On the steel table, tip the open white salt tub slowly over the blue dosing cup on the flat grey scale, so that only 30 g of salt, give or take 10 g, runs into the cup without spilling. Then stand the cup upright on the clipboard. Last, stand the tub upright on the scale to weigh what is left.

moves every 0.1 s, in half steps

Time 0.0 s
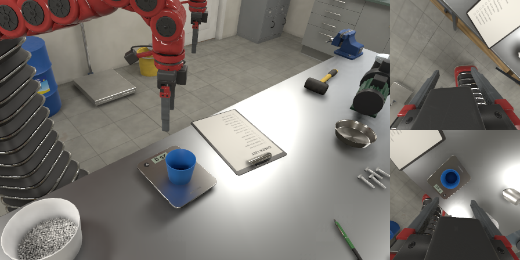C538 R490604393500600500494500400080e441539396 L506610523500600500494500400080e460544542

R499498501500500500460 L499498501
R495504491500504497500
R490514474503510495500 L496498501
R483528448505520490500
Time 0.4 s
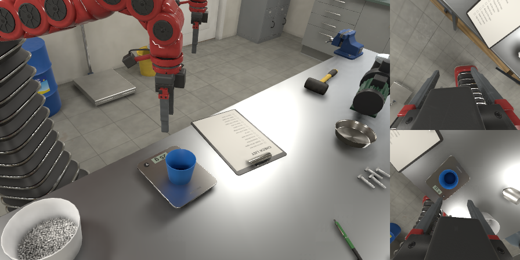C538 R490606390502600501490501400055e439540395 L506610523500600500494500400080e461544542

R479542425506528486500
R475552412505534485500
R475556407502536485500
R472560409496536490500
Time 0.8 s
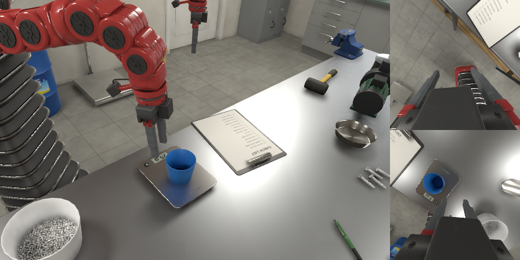C538 R486616373510599503470506405040e431547385 L506610523500600500494500400080e460544542

R465560410490534495500
R462552421487530501500e480530480 Le506500500
R464540439486524502500e484528491 Le506500500
R467530457487520504500e491544502 Le506500500
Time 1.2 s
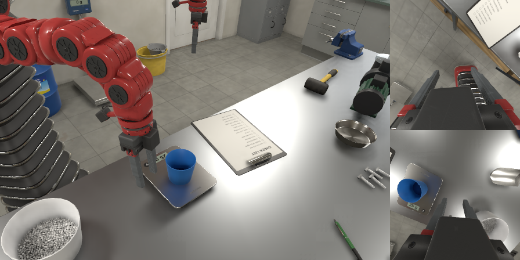C538 R480626360510599494453499412040e426553381 L506610523500600500494500400080e460544542

R472522463487516504500e502564517
R496506471486508496500e520586541
R501498477486506494500e537592566
R475514490492510500500e541590579
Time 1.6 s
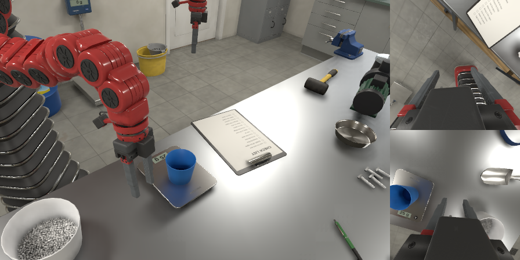C538 R479627354511598486448494415040e428566387 L506610523500600500494500400080e460544542

R455526498496512504500e528568567
R456524499496510504500e514544549
R472510496493508501500e509524537
R479506492492506500500e508520533
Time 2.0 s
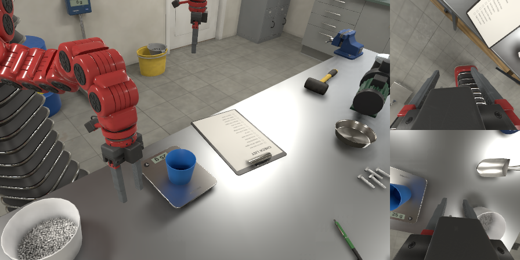C538 R472631353509598482442491419040e431576398 L506610523500600500494500400080e460544542

R481506493492506500500 L499498501
R467506490489510497500
R442510490483516493500
R420516491482522489500e511548587
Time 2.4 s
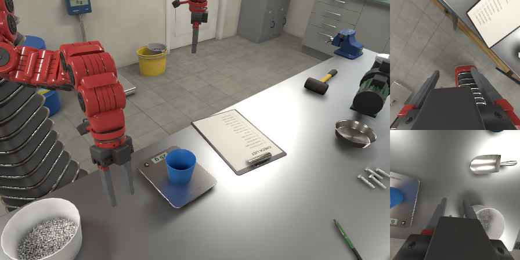C538 R465633351512596474436488424040e432580406 L506610523500600500494500400080e461544541

R405520493482526489500
R404518492484528488500 L497498503
R407520492485528489500e482562540 Le506500497
R417524494489524491500e477562528
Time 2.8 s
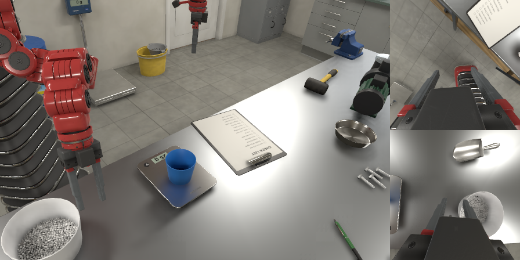C538 R448637349515592464423488437040e430588419 L506611523500600500494500400080e461544542

R439522495492516494500
R460518501497508497500
R477518504
hold
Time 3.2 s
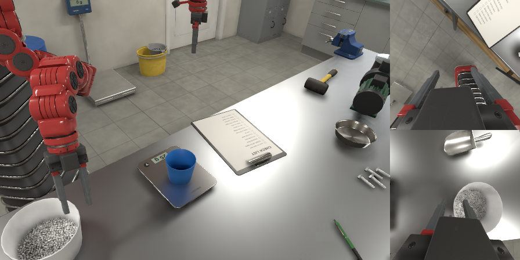C538 R441641349516591461420489441040e426595422 L506610523500600500494500400080e461543542

R497498500
hold
hold
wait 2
R497496500
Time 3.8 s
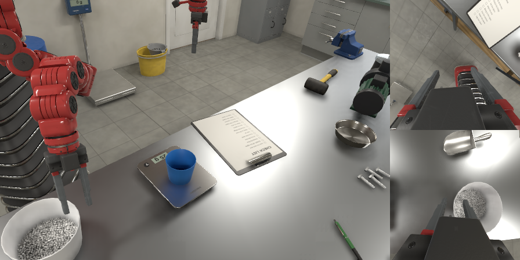C538 R441641349515591461420489441040e426595422 L506610523500600500494500400080e461543542

R496494501
hold
hold
R497498500
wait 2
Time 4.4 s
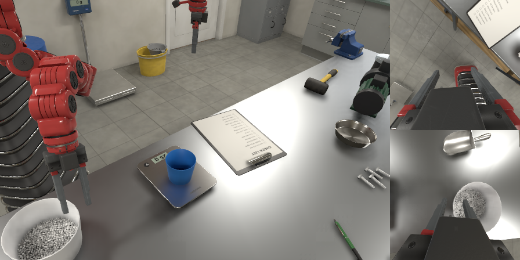C538 R441640349515591461420489441040e426595422 L506610523500600500494500400080e461543542

R494520503
R490544504
R489568502
R490578501
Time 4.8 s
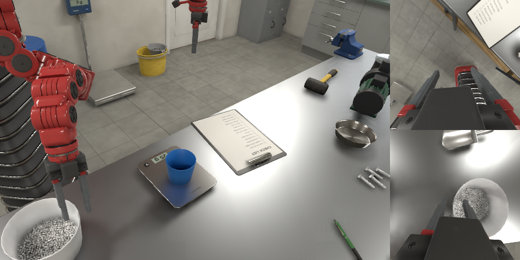C538 R439649349515591461420489442040e424599423 L506610523500600500494500400080e461543542

R491570502e474552507
R493550501499500499500 L497498500
R494528503
R496512501
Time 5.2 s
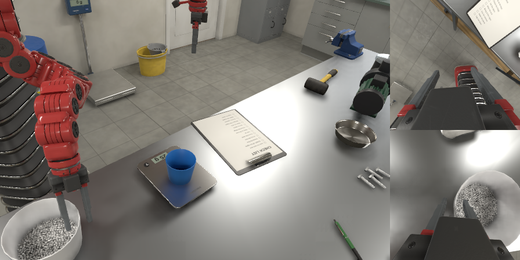C538 R438658349515591461420489442040e420606423 L506610523500600500494500400080e461543542

hold
hold
R499498499500500500460
hold
hold
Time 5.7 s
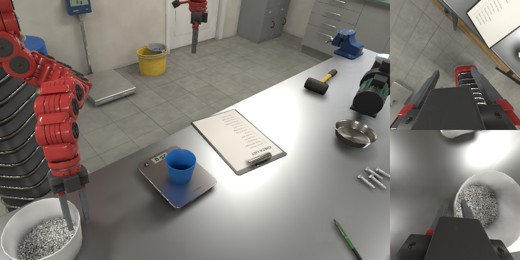C538 R439658349515591461420489442023e420606423 L506610523500600500494500400080e461543542

hold
hold
hold
hold
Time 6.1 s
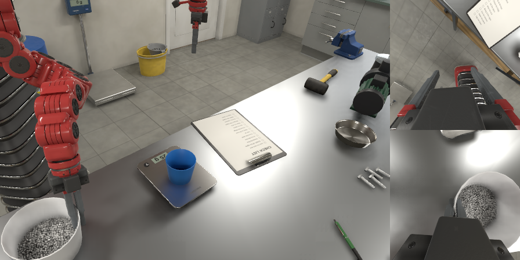C538 R439658349515591461420488441006e420606423 L506610523500600500494500400080e461543542

hold
hold
R503474503500502497500
R511450509500504497500
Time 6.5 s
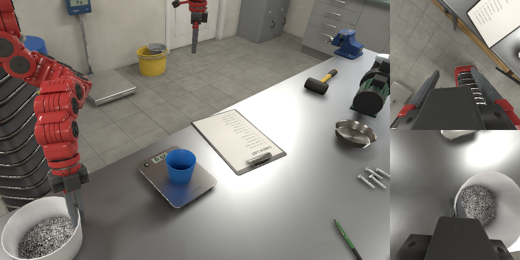C538 R439656349516591461419490442006e420606423 L506610523500600500494500400080e461543542

R527424521500506500500
R546416539500506503500e547452528
R565418555e553444544
R576430566e550448552
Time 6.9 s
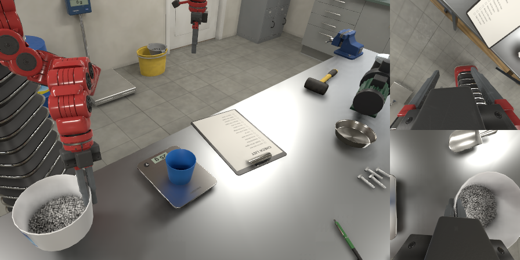C538 R448643357514591461417490445006e428598427 L506610523500600500494500400080e461543542

R581440572499498501500
R584446575499496501500
R584452578501494499500
R583454581503492495500
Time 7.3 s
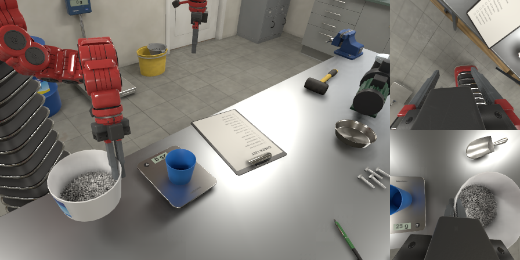C538 R463633370515591462418490443006e435591437 L506610523500600500494500400080e460543542

R583452581508492488500
R585452583511490482500
R586452581517490477500
R586450581518488473500
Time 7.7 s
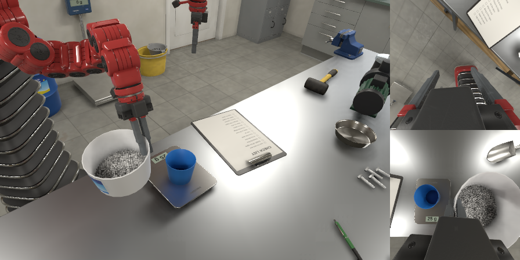C538 R480625386528591471421505439006e438584444 L506610523500600500494500400080e460543542

R585450583521486470500
R582452582521486470500
R578454581521484470500
R575456578521482470500
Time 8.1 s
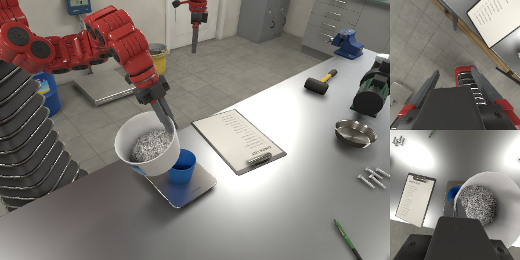C538 R495617401547587487430528434006e438577447 L506610523500600500494500400080e460543542

R570460575523480472500
R565460573523478474500
R560462573524476476500
R556464571524474479500
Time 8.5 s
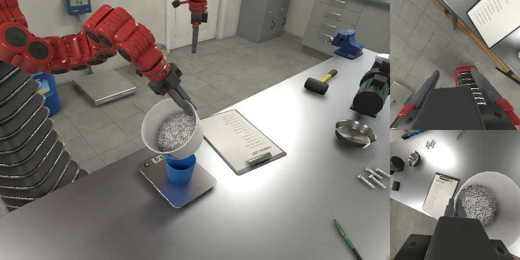C538 R508611415561579508446549432006e437577445 L506610523500600500494500400080e460543542

R553466571525474480500
R550470568524472484500
R546482563523474487500
R537494553522476491500e514546431 Le507500496
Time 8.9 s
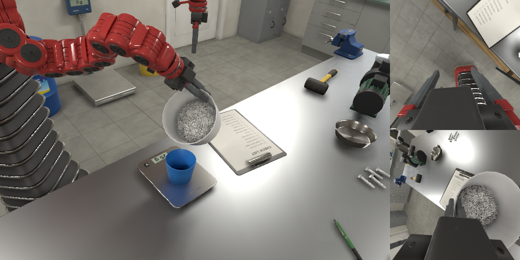C538 R518607427565570529462563432006e439579437 L506610523500600500494500400080e460543542

R516494526525484489500
R496486496525492486500e491546436 Le507500496
R484482476526498484500
R482482474525500486500
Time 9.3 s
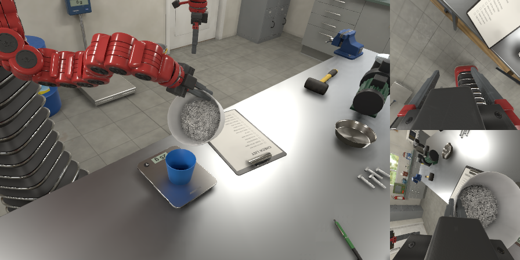C538 R518606427568559543471576442006e438587427 L506610523500600500494500400080e460543542

R486482478521500487500
R487486482516500491500
R491492490509500495500
hold
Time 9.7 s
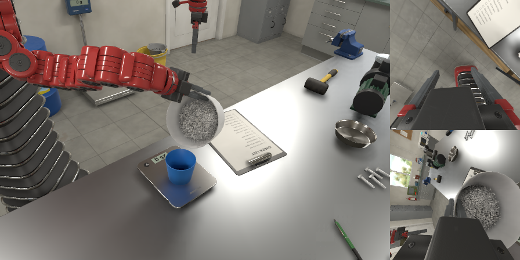C538 R516605424571551548475583450006e434590421 L506610523500600500494500400080e460543542

hold
hold
hold
R496496501
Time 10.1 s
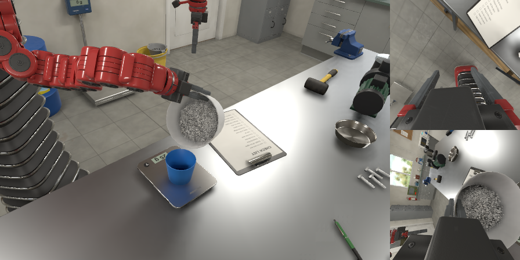C538 R516605424571551548475583450006e434590421 L506610523500600500494500400080e460543542

hold
hold
hold
hold
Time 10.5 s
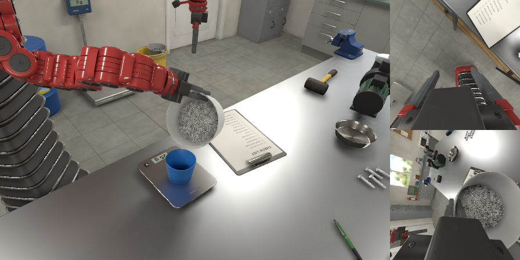C538 R516605424571551548475583450006e434590421 L506610523500600500494500400080e461543542

hold
hold
hold
hold
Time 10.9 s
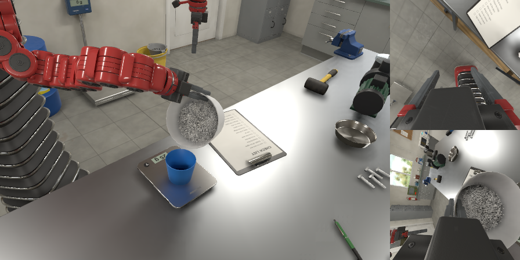C538 R516605424571551548475583450006e434590421 L506610523500600500494500400080e461543542

hold
hold
hold
hold
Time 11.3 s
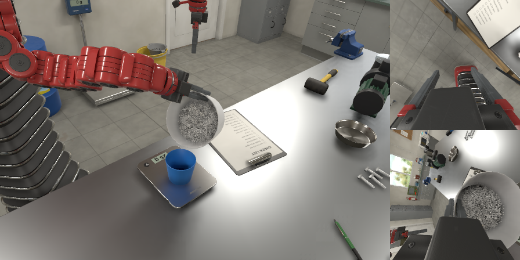C538 R516605424571551548475583450006e434590421 L506610523500600500494500400080e461543542

hold
hold
hold
hold
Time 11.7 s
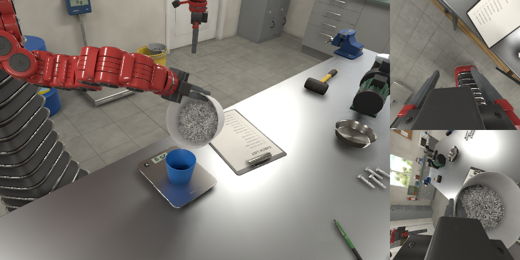C538 R516605424571551548475583450006e434590421 L506610523500600500494500400080e461543542

hold
hold
R492516500504498499500 Le504492499
R489532497509498498500
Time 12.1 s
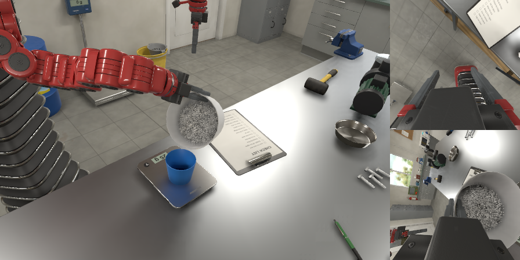C538 R516606424571549550476584451006e434590421 L506610523500600500494500400080e460543542

R484526488514498495500
R483502478517500492500
R480482469522502488500
R480480469523500487500e477542448 Le506500500
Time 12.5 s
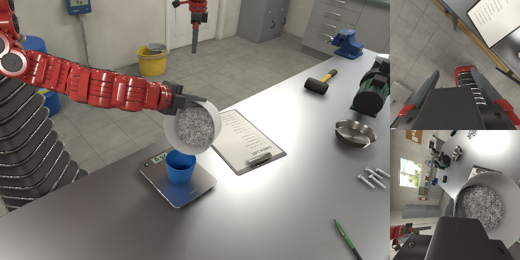C538 R513608420573539555481590461006e430594416 L506610523500600500494500400080e460542542

R480484472523500487500e477548448
R483484475519500488500e480540454
R486486478518500490500
R487488482516500491500
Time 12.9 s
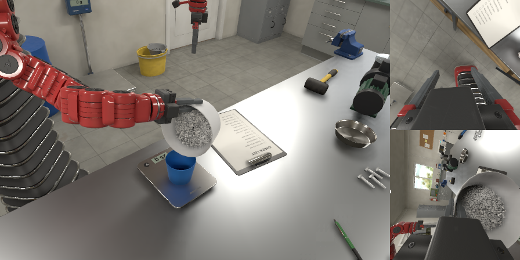C538 R511606416576527560487595473006e425602408 L506610523500600500494500400080e460543542

R488488484515500492500
R488490487510500493500
R491492490509500495500
R492494491507500496500
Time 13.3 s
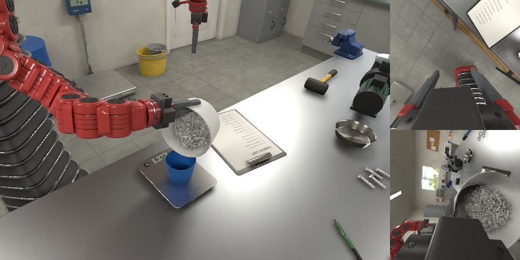C538 R510605413576520561491598480006e423604405 L506610523500600500494500400080e460543542

R492494491507500496500
R493492493506500497500
R495492494504500496500
R495494497504500496500
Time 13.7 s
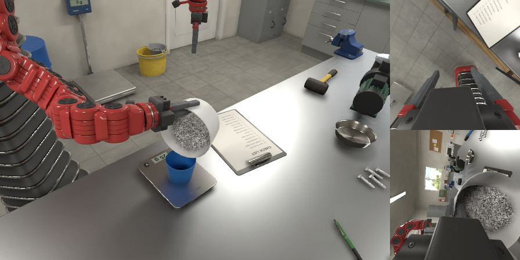C538 R509605411577516562493598483006e422604403 L506610523500600500494500400080e460542542

R496494498
R496494498504500499500
R496494498504500499500
R495494497
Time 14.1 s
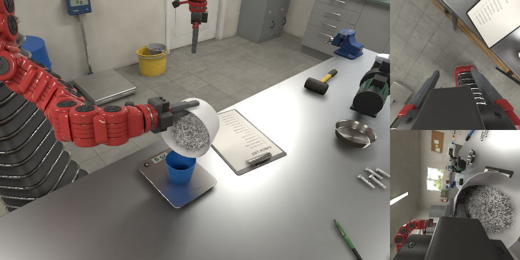C538 R509605411577514562493599486006e421605402 L506610523500600500494500400080e460542542

R495494497503500497500
R495494497503500497500
R496494498503500497500
R496494498503500497500
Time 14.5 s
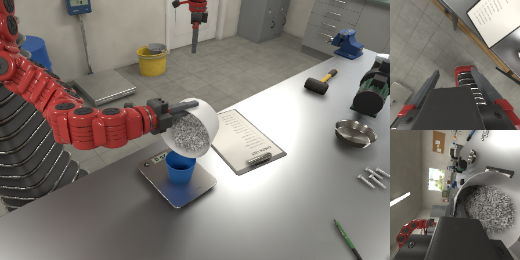C538 R508604410577513563494599487006e420605401 L506610523500600500494500400080e460542542

R496494498503500497500
R495494497503500497500
R495494497503500497500
hold
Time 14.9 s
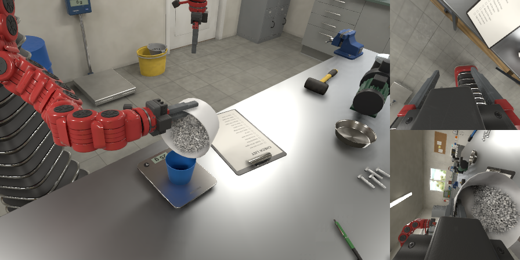C538 R508604409577511563496599489006e420606400 L506610523500600500494500400080e460542542

R494494500504500499500
R494494500504500499500
R496494498
R496494498503500497500
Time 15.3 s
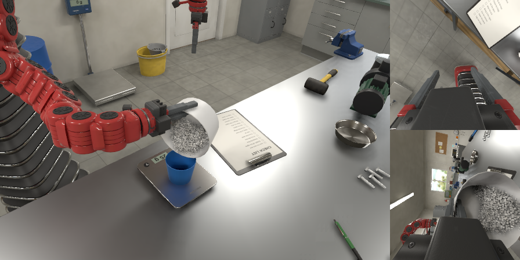C538 R508604409577509563496599490006e419606400 L506610523500600500494500400080e460542542

R495494497503500497500
R493494498503500497500
R494494500503500497500
R497494500
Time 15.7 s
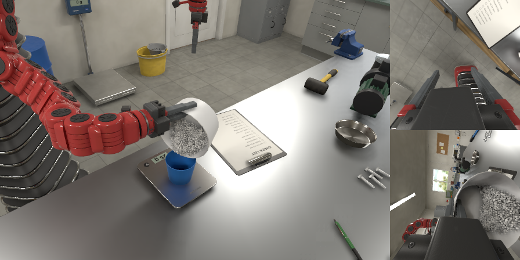C538 R507604408578507563497600492006e419607399 L506610523500600500494500400080e460542542

R497496500
R497496500501500499500
R496496501
hold
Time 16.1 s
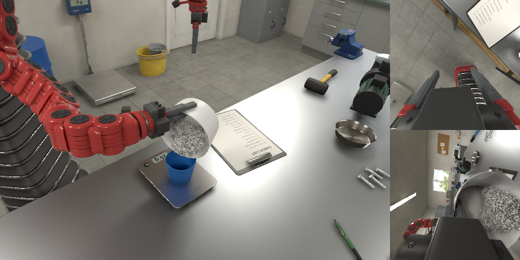C538 R507604408578506563498600493006e418607399 L506610523500600500494500400080e460542542

hold
hold
hold
R498494504
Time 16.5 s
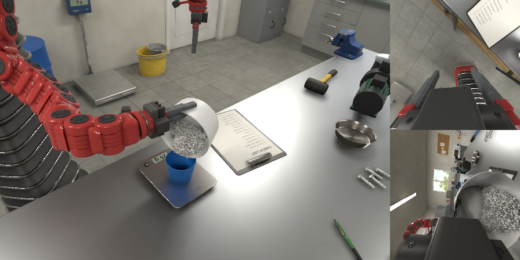C538 R507604408578506563498600493006e418607399 L506610523500600500494500400080e460542542

hold
hold
hold
hold
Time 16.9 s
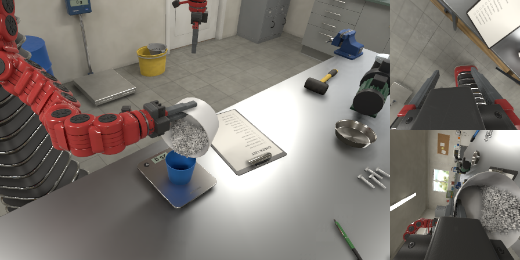C538 R507603408578506563498600493006e419607399 L506610523500600500494500400080e460542542

R496496501501500499500
R496496498504500499500
R495494497
R495494497503500497500
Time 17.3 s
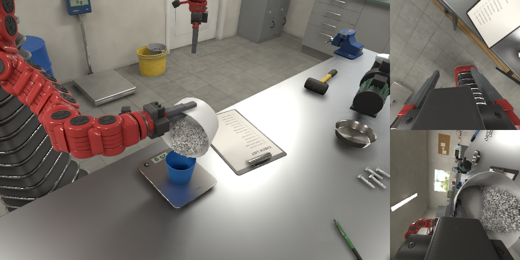C538 R507603408578505563498600494006e418607399 L506610523500600500494500400080e460542542

R495494497503500497500
R495494497
R495494497503500497500
R495494497503500497500
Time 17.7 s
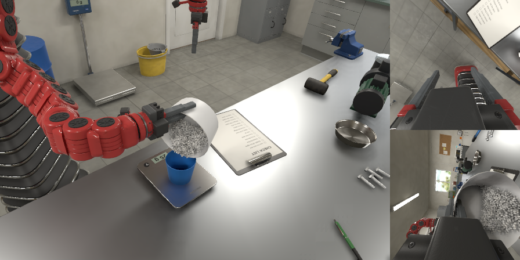C538 R506603407578503563499600496006e417607398 L506610523500600500494500400080e460542542

R496494498
R496494498504500499500
hold
hold
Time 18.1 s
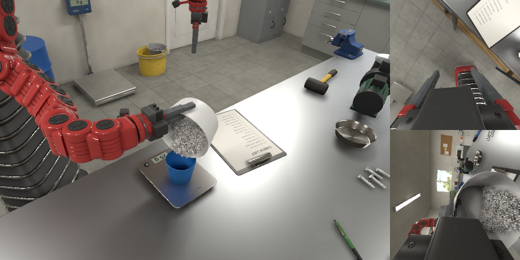C538 R506603407578502563500600497006e417608397 L506610523500600500494500400080e460542542

hold
hold
R497494500501500499500
R496494498503500497500
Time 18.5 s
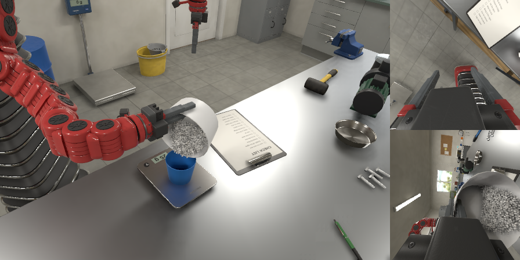C538 R506603406578501563500600498006e417608397 L506610523500600500494500400080e460542542

R495494497
R496496498503500497500
R496494501
hold
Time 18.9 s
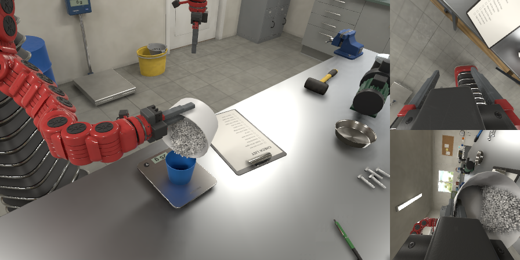C538 R506603406578500563501600499006e416608396 L506610523500600500494500400080e460542542

hold
hold
hold
R506500519488500505500
R514506533478500512500
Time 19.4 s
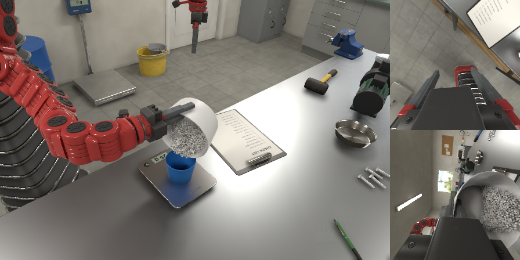C538 R506603406578502563500600497006e417608397 L506610523500600500494500400080e460543542

R520508544471500515500
R518508538477500513500
R505498512494500503500
R491490487513500494500
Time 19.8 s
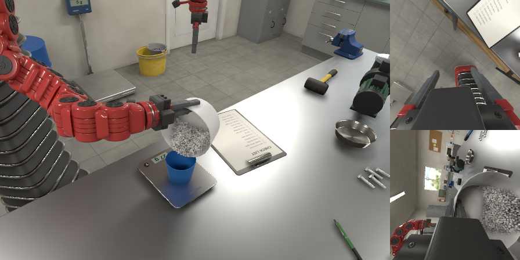C538 R509605413577517562492598483006e422605404 L506611523500600500494500400080e460542542

R478486466523500487500
R476486465523500487500
R480488472519500488500
R485490484513500494500
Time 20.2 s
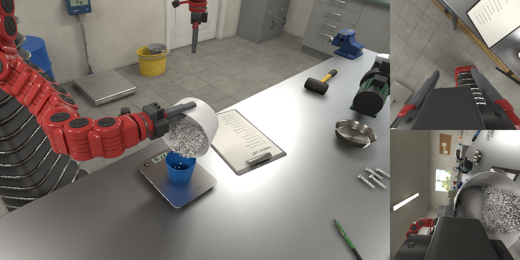C538 R506603407577502563500600497006e417608397 L506610523500600500494500400080e460543542

R492492491
hold
hold
hold
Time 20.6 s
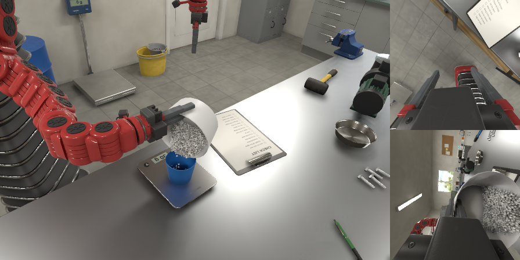C538 R506603406577500563501600499006e416608396 L506610523500600500494500400080e460542542

hold
R497496503501500499500
hold
hold
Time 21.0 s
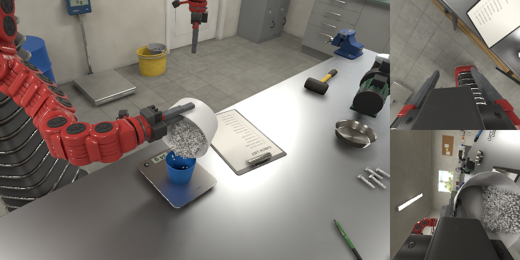C538 R506603406578500563501600499006e416608396 L506610523500600500494500400080e460542542

hold
hold
hold
R509500522487500506500
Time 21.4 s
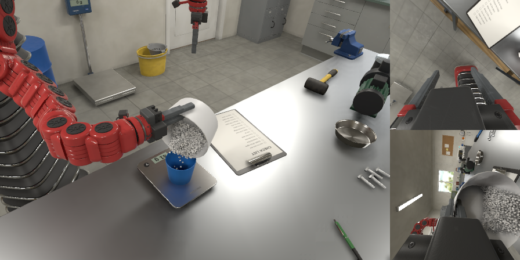C538 R506603406578500563501600499006e416608396 L506610523500600500494500400080e460542542

R518506541472500514500
R524510554464500519500
R524512554465500518500
R522510545469500517500 L497498503
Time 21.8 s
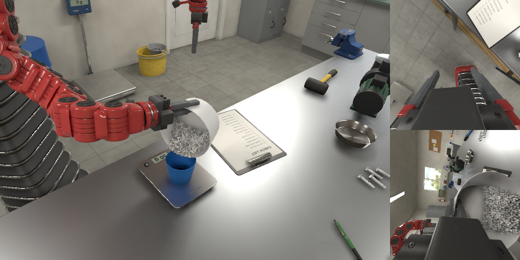C538 R509605413577521561490597479006e423604405 L506610523500600500494500400080e460542542

R517506533474500513500
R509504522
R504500510494500503500
R498498504
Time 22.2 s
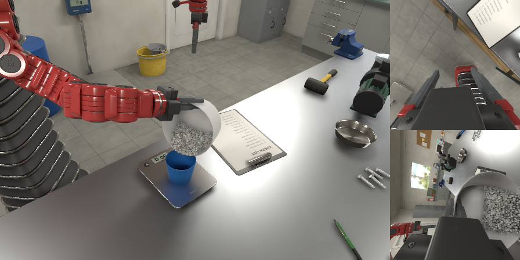C538 R512607418575532558485594468006e427601410 L506611523500600500494500400080e460543542

hold
hold
hold
hold
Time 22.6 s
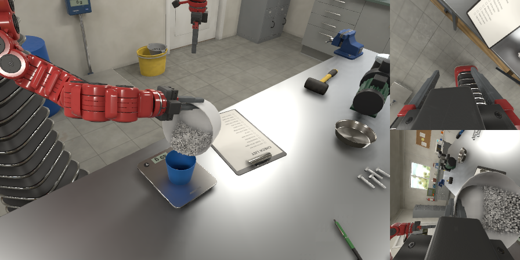C538 R512607418575532558485594468006e427601410 L506610523500600500494500400080e460543542

hold
hold
hold
hold
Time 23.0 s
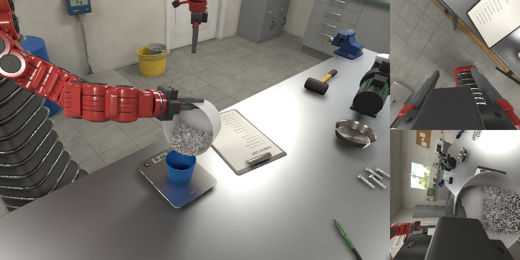C538 R512607418575532558485594468006e427601410 L506610523500600500494500400080e460543542

hold
hold
R504498507491502505500 L498502477499502499460
R511502515484506509500 L498506450497504497460
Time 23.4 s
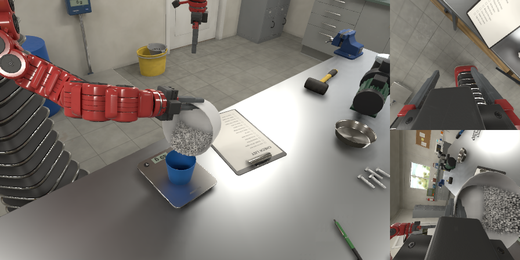C538 R512607418575534557483593467006e427601411 L506611522500600500494500400077e460543541

R518506526475510514500 L499512418495508494460
R525510534469512517500 L500516398493510493471
R529514538468514521500e541474576 L501518384491512490500e502530431
R528512534466514519500 L498520381492510488500e495532432
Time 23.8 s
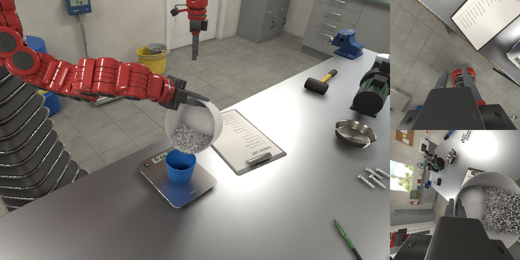C538 R516610423574551544471583452006e433597422 L507614505504600496488497401034e461545531

R520498522471514518500e538472557 L498520381491510487500e495528432
R510480505474514516500 L496520385491510487500
R494472481479512513500 L497512401491508487500
R478482463482510513500 L493514423494506487500
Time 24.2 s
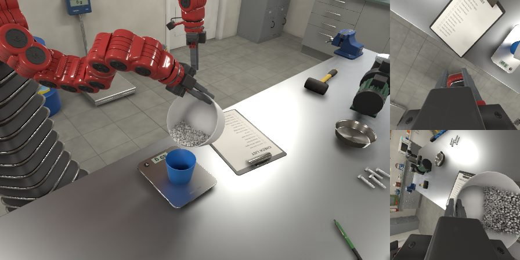C538 R519608425570565529458570442006e439592430 L507618483511599491481493402034e459549519

R473488449484508512500e508476491 L498508438494506487500e483552457
R470492446482506513500e509456510 L496510439494506487500e479568449
R465504440476506516500e509448522 L496516423492506485500e470582430
R458512433471506521500e510450523 L495522408491506481500e463572420
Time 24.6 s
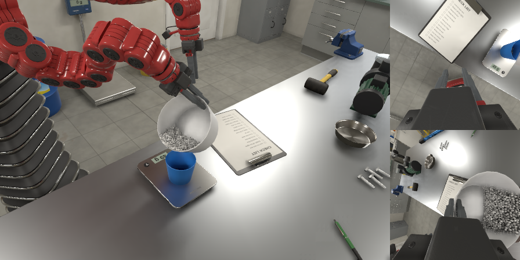C538 R514608415566573518451560437006e440585431 L508620471518597487477491403034e455559510

R454524428466504525500e511464512 L495524392490508480500e459564416
R453528427466502528500e513476502 L496520385490508477500e457558413
R450536429466498531500e511488498 L495522384489510475500e452562411
R447538432466496531500e509496498 L495524381489510475500e451566407
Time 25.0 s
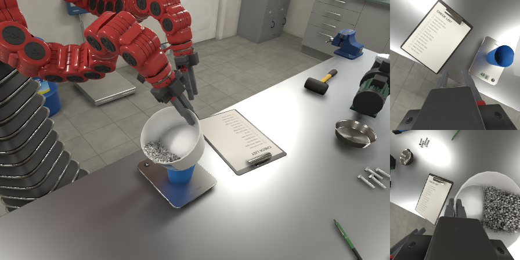C538 R506614402553585501442537428006e441580432 L507624450529593479470488405034e448570493

R443542433467494529500e503500503 L496526385489510475500e458564414
R440544433466492528500e500510503 L496528385490510474500e464552427
R434548430466490528500 L498526387489510472500
R432552427466488528500 L496528388490510474500
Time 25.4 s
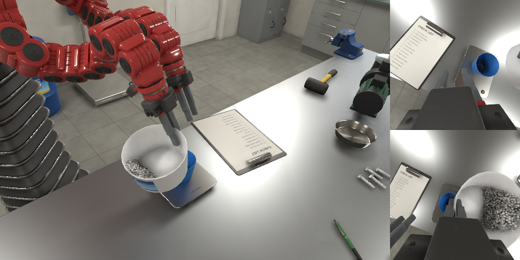C538 R496623389538591485442511419006e441582433 L507630428541587472462488408034e441579480

R428556422468486524500e486534496 L497530398490508477500
R427558418472486520500 L495532410491506481500
R428552422479486513500 L495528435492504488500
R436544431488488508500 L497524457
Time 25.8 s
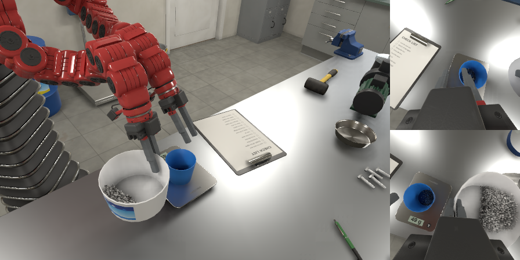C538 R484634374530592473450491414006e438589431 L507636410549580466457489410034e440581472

R449532446496492504500 L498518483
R462524464499494501500 L500506497497500497500
R477512483
hold
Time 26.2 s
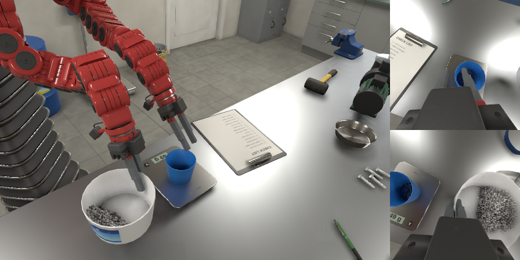C538 R477640365530592474454490412006e434594425 L507639407550579465456488411034e440582471

R496496501
R499496501497500503500
hold
R496494501496500501500
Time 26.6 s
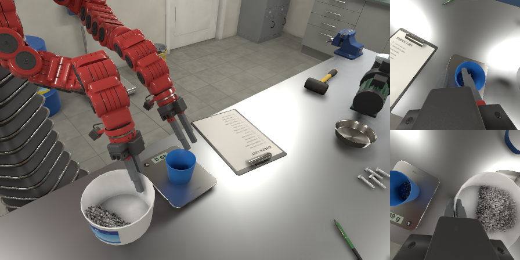C538 R477640365530592474454489412006e434594424 L507639408550579465456488411034e441582471

R496494501496500501500
L496494504
L495492507
hold
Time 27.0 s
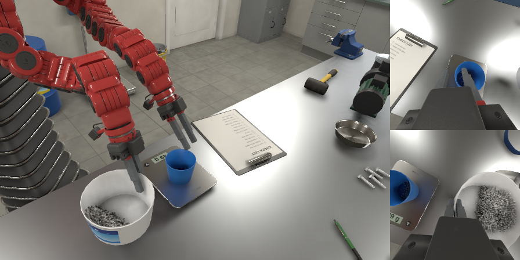C538 R476640365530592473454488412006e434594425 L507638408550579465456488411034e440583471

hold
hold
L497498503
hold
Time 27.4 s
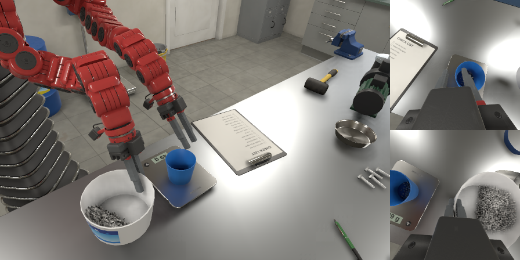C538 R476640365530592473454489412006e434594425 L507638408550579465456488411034e440583471

hold
hold
hold
hold
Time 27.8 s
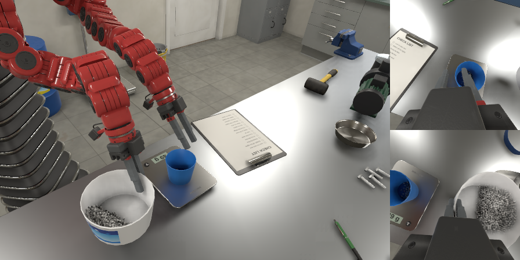C538 R476640365530592473454489412006e434594425 L507638408550579465456488411034e440583471

hold
L499516501
R497494503 L500536497
L499556496
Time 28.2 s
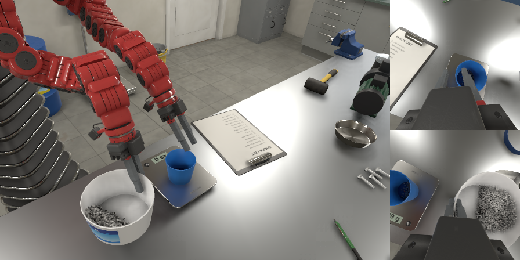C538 R476640365530592473454489412006e434594425 L507642408550579465457488411034e441584471

L497560494
L495554497
L496536496500500500500
L494520500
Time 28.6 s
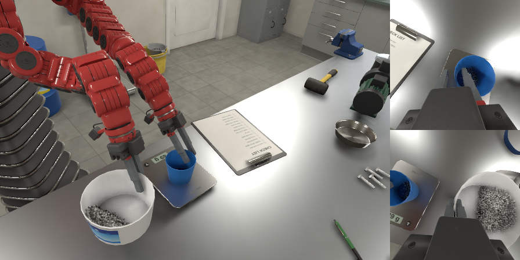C538 R476640365530592473454489412006e434594425 L507652406550579465457488411034e442586468

hold
hold
hold
L497496503500502500466
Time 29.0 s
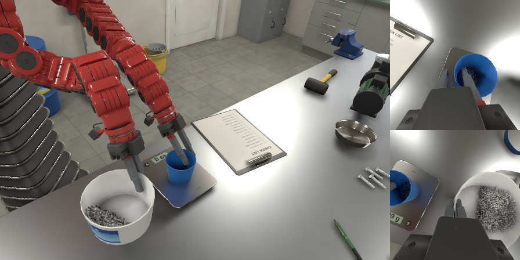C538 R476640365530592473454489412006e434594425 L507653406550580465457488411034e442587468

hold
hold
hold
hold
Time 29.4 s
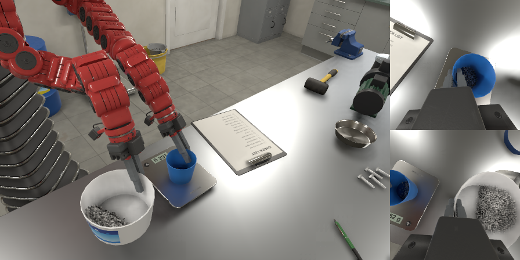C538 R476640365530592473454489412006e434594425 L507653406549580465456488411008e442586468

hold
hold
hold
hold
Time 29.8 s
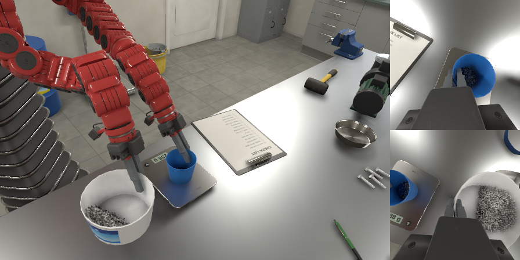C538 R476640365530592473454489412006e434594425 L507653406549580465456488411008e442586468

hold
L503478516
L514458531500500500500
L532444557497496500500
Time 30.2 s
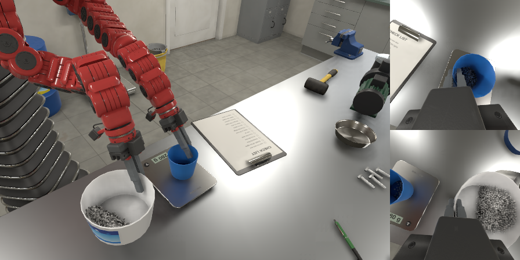C538 R476640365530592473454489412006e434594425 L508649409549580465456488411008e443586471

R500494506 L545448586499494501500
R510494520496500501500 L557458605500492500500
R525494540 L560470612501490501500
R543496566 L563482615500486500500
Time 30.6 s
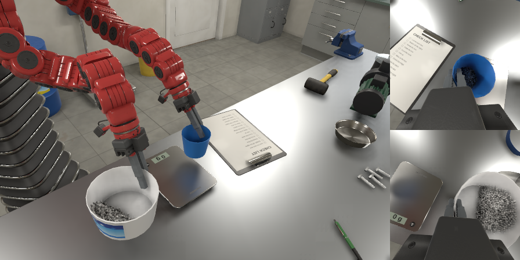C538 R479640369529591472454488412006e435594428 L519642427551580468461487409008e446586482

R556496581 L564486617500484500500e529502560
R563498591 L561498620500484500500
R563498591 L562502617500484500500
R563500594 L560510615499486501500
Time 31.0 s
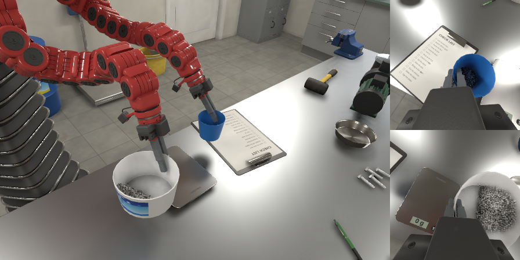C538 R491641386529591472454487412006e438593438 L530642449553580473471487405008e450587493

R563502594 L559516611499486501500
R563502594 L554528602500490500500
R562506593 L546538590500492500500
R556504584 L532546563
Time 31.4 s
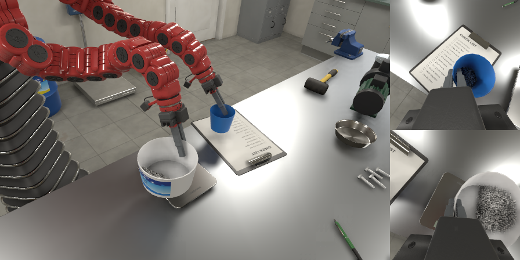C538 R503643403529592472454487412006e441593446 L540649467555580476477487404008e457589504

R550506574 L519546542
R538504554 L506536519
R525504540499498499500 L500526508
R513500521 L494516500
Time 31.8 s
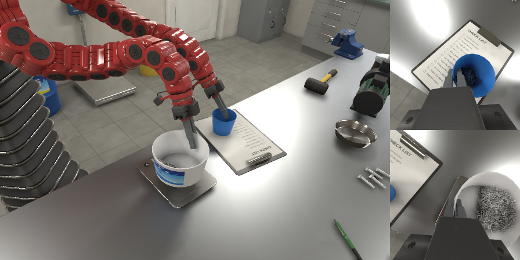C538 R510645413530591472455488412006e444592449 L543656470555580476477487404008e460590508

R504496510 L496508498
L494504500
hold
hold
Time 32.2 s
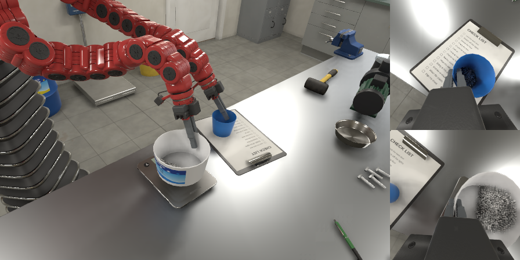C538 R511645413530591472455488412006e444592449 L542657470555580476477486404008e460590508

hold
hold
L496500501501500501532
hold
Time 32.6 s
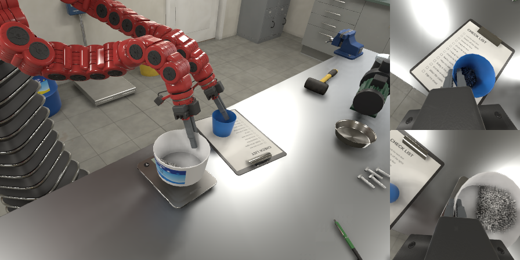C538 R510645413530591472455488412006e444592449 L542657470555580476477486404008e460590508

hold
R497496500 L497498503
hold
hold
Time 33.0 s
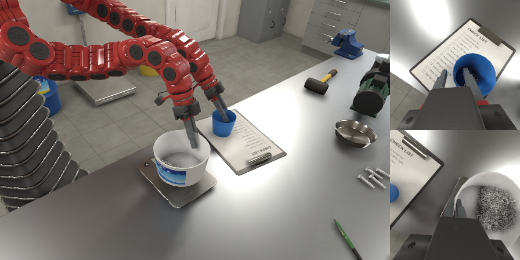C538 R511645413530591472455488412006e444592449 L542657470554581476477487403040e461590508

R496500501 L497482503
R497514500496502501500 L497460505
R497524500 L498430507
R496530501499502501500 L498404507e500462506
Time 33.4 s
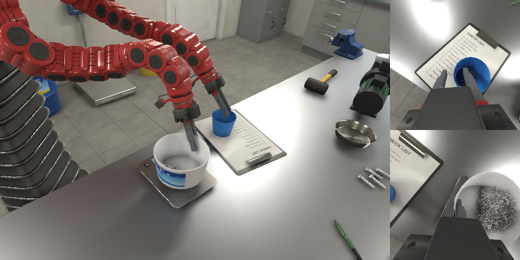C538 R511648413530591471454487412006e444594449 L542649471554581476478487403040e459589508

R496526501 L502396514500498500500e504452507
R496522498 L507400526500496500500e508452512
R496516498 L511424536500496500500e512462519
R497512500 L515446543500496500500e516472524
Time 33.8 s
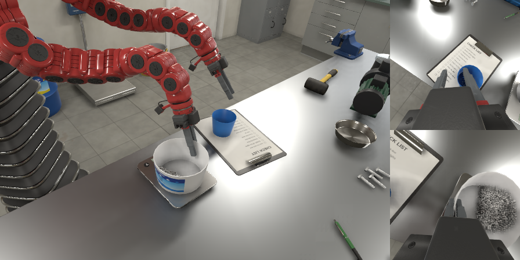C538 R510653413530591472454488412006e443597448 L544633476555580477480487403040e459582510

R496506501 L511472539e513482523
L504488523500498500500e511490515
hold
hold
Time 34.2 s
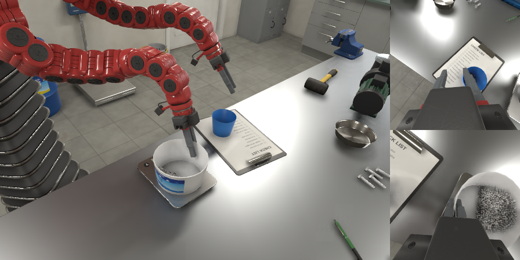C538 R510654413530591472454488412006e443598448 L545631480555580478481487403040e460580513

hold
hold
hold
L497498500
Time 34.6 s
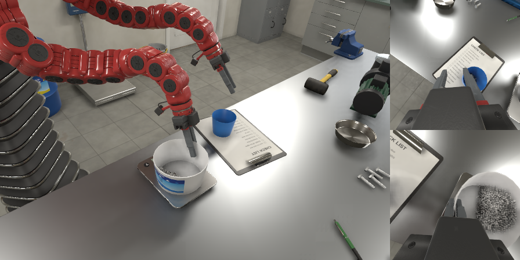C538 R510654413530591472454488412006e443598448 L545631480555580478481487403040e460580513

hold
L496498498
hold
hold
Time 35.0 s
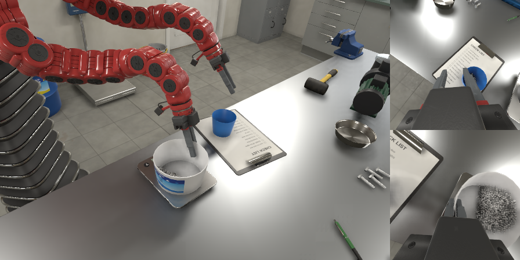C538 R510654413530591472454488412006e443598448 L545631480555580478481487403040e460580513

hold
R497500500500500500540
R497500500500500500540
R499498501500500500540
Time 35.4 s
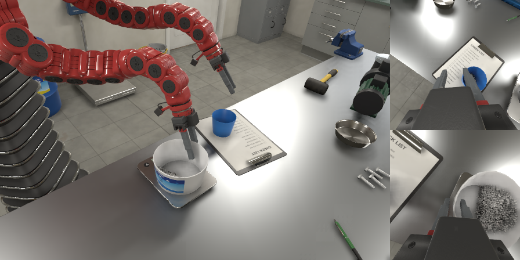C538 R510654413530591472454488412034e442598448 L545631480555580478481487403040e460580512

hold
R499496501
hold
R499492501
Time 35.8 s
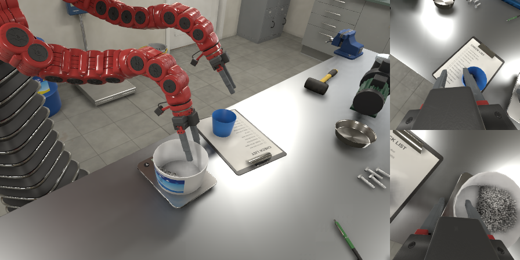C538 R510654413530591472454488412052e443598448 L545631480555580478481487403040e460580512

R500472503
R501444504
R501414504
R500396500
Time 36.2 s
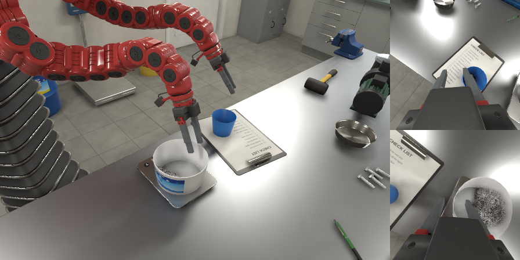C538 R511644413530591472454488412052e444593449 L545631480555580478481487403040e460580513

R486402472499502501500
R471420435
R456450406500508503500
R451466394501514501500
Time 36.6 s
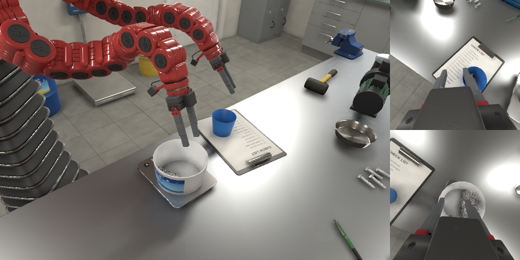C538 R506631402529591471451488413052e445586446 L545631480555580478481487403040e460580513

R449476390500520500500
R447482389499520501500e494490433
R448486391499520501500e493488429
R448486391499520501500e490488426
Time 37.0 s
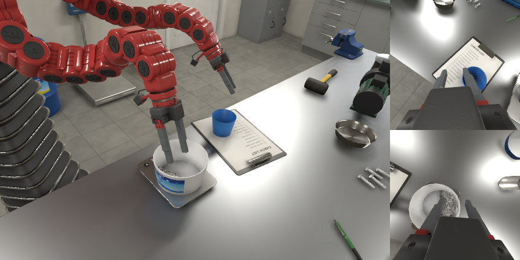C538 R497628381525591468441488420052e444584434 L545631480555580478481487403040e460580512

R450490397500520500500
R455492408500516500500
R463492426500514500500
R471494443497510500500
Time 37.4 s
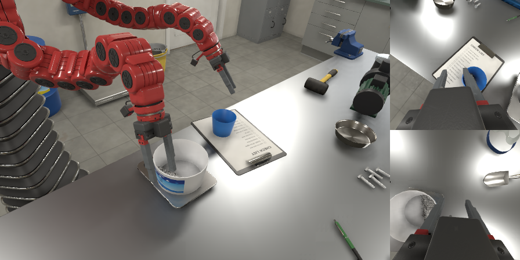C538 R489627364521591465433488427052e443584421 L545631479555580478481487403040e460581513

R482496468499506499500
Re494492487
hold
hold
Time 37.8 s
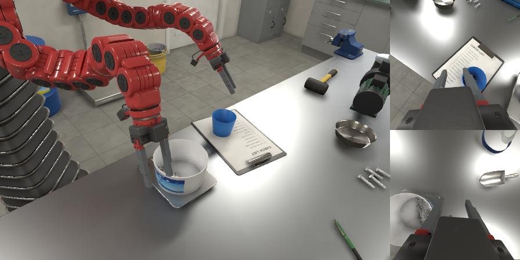C538 R488627361521591465432488428052e441583418 L545631479555580478481487403040e460580512

R497496503
hold
hold
hold
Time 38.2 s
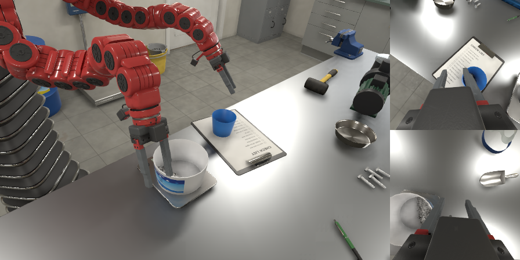C538 R488627361521591465431488428052e441583418 L545631480555580478481487403040e460580513

hold
hold
hold
hold
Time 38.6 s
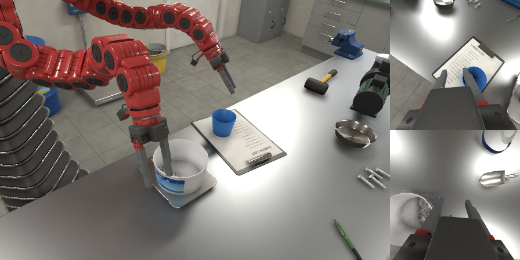C538 R488627361521591465431488428052e441583419 L545631480555580478481487403040e460580513

done
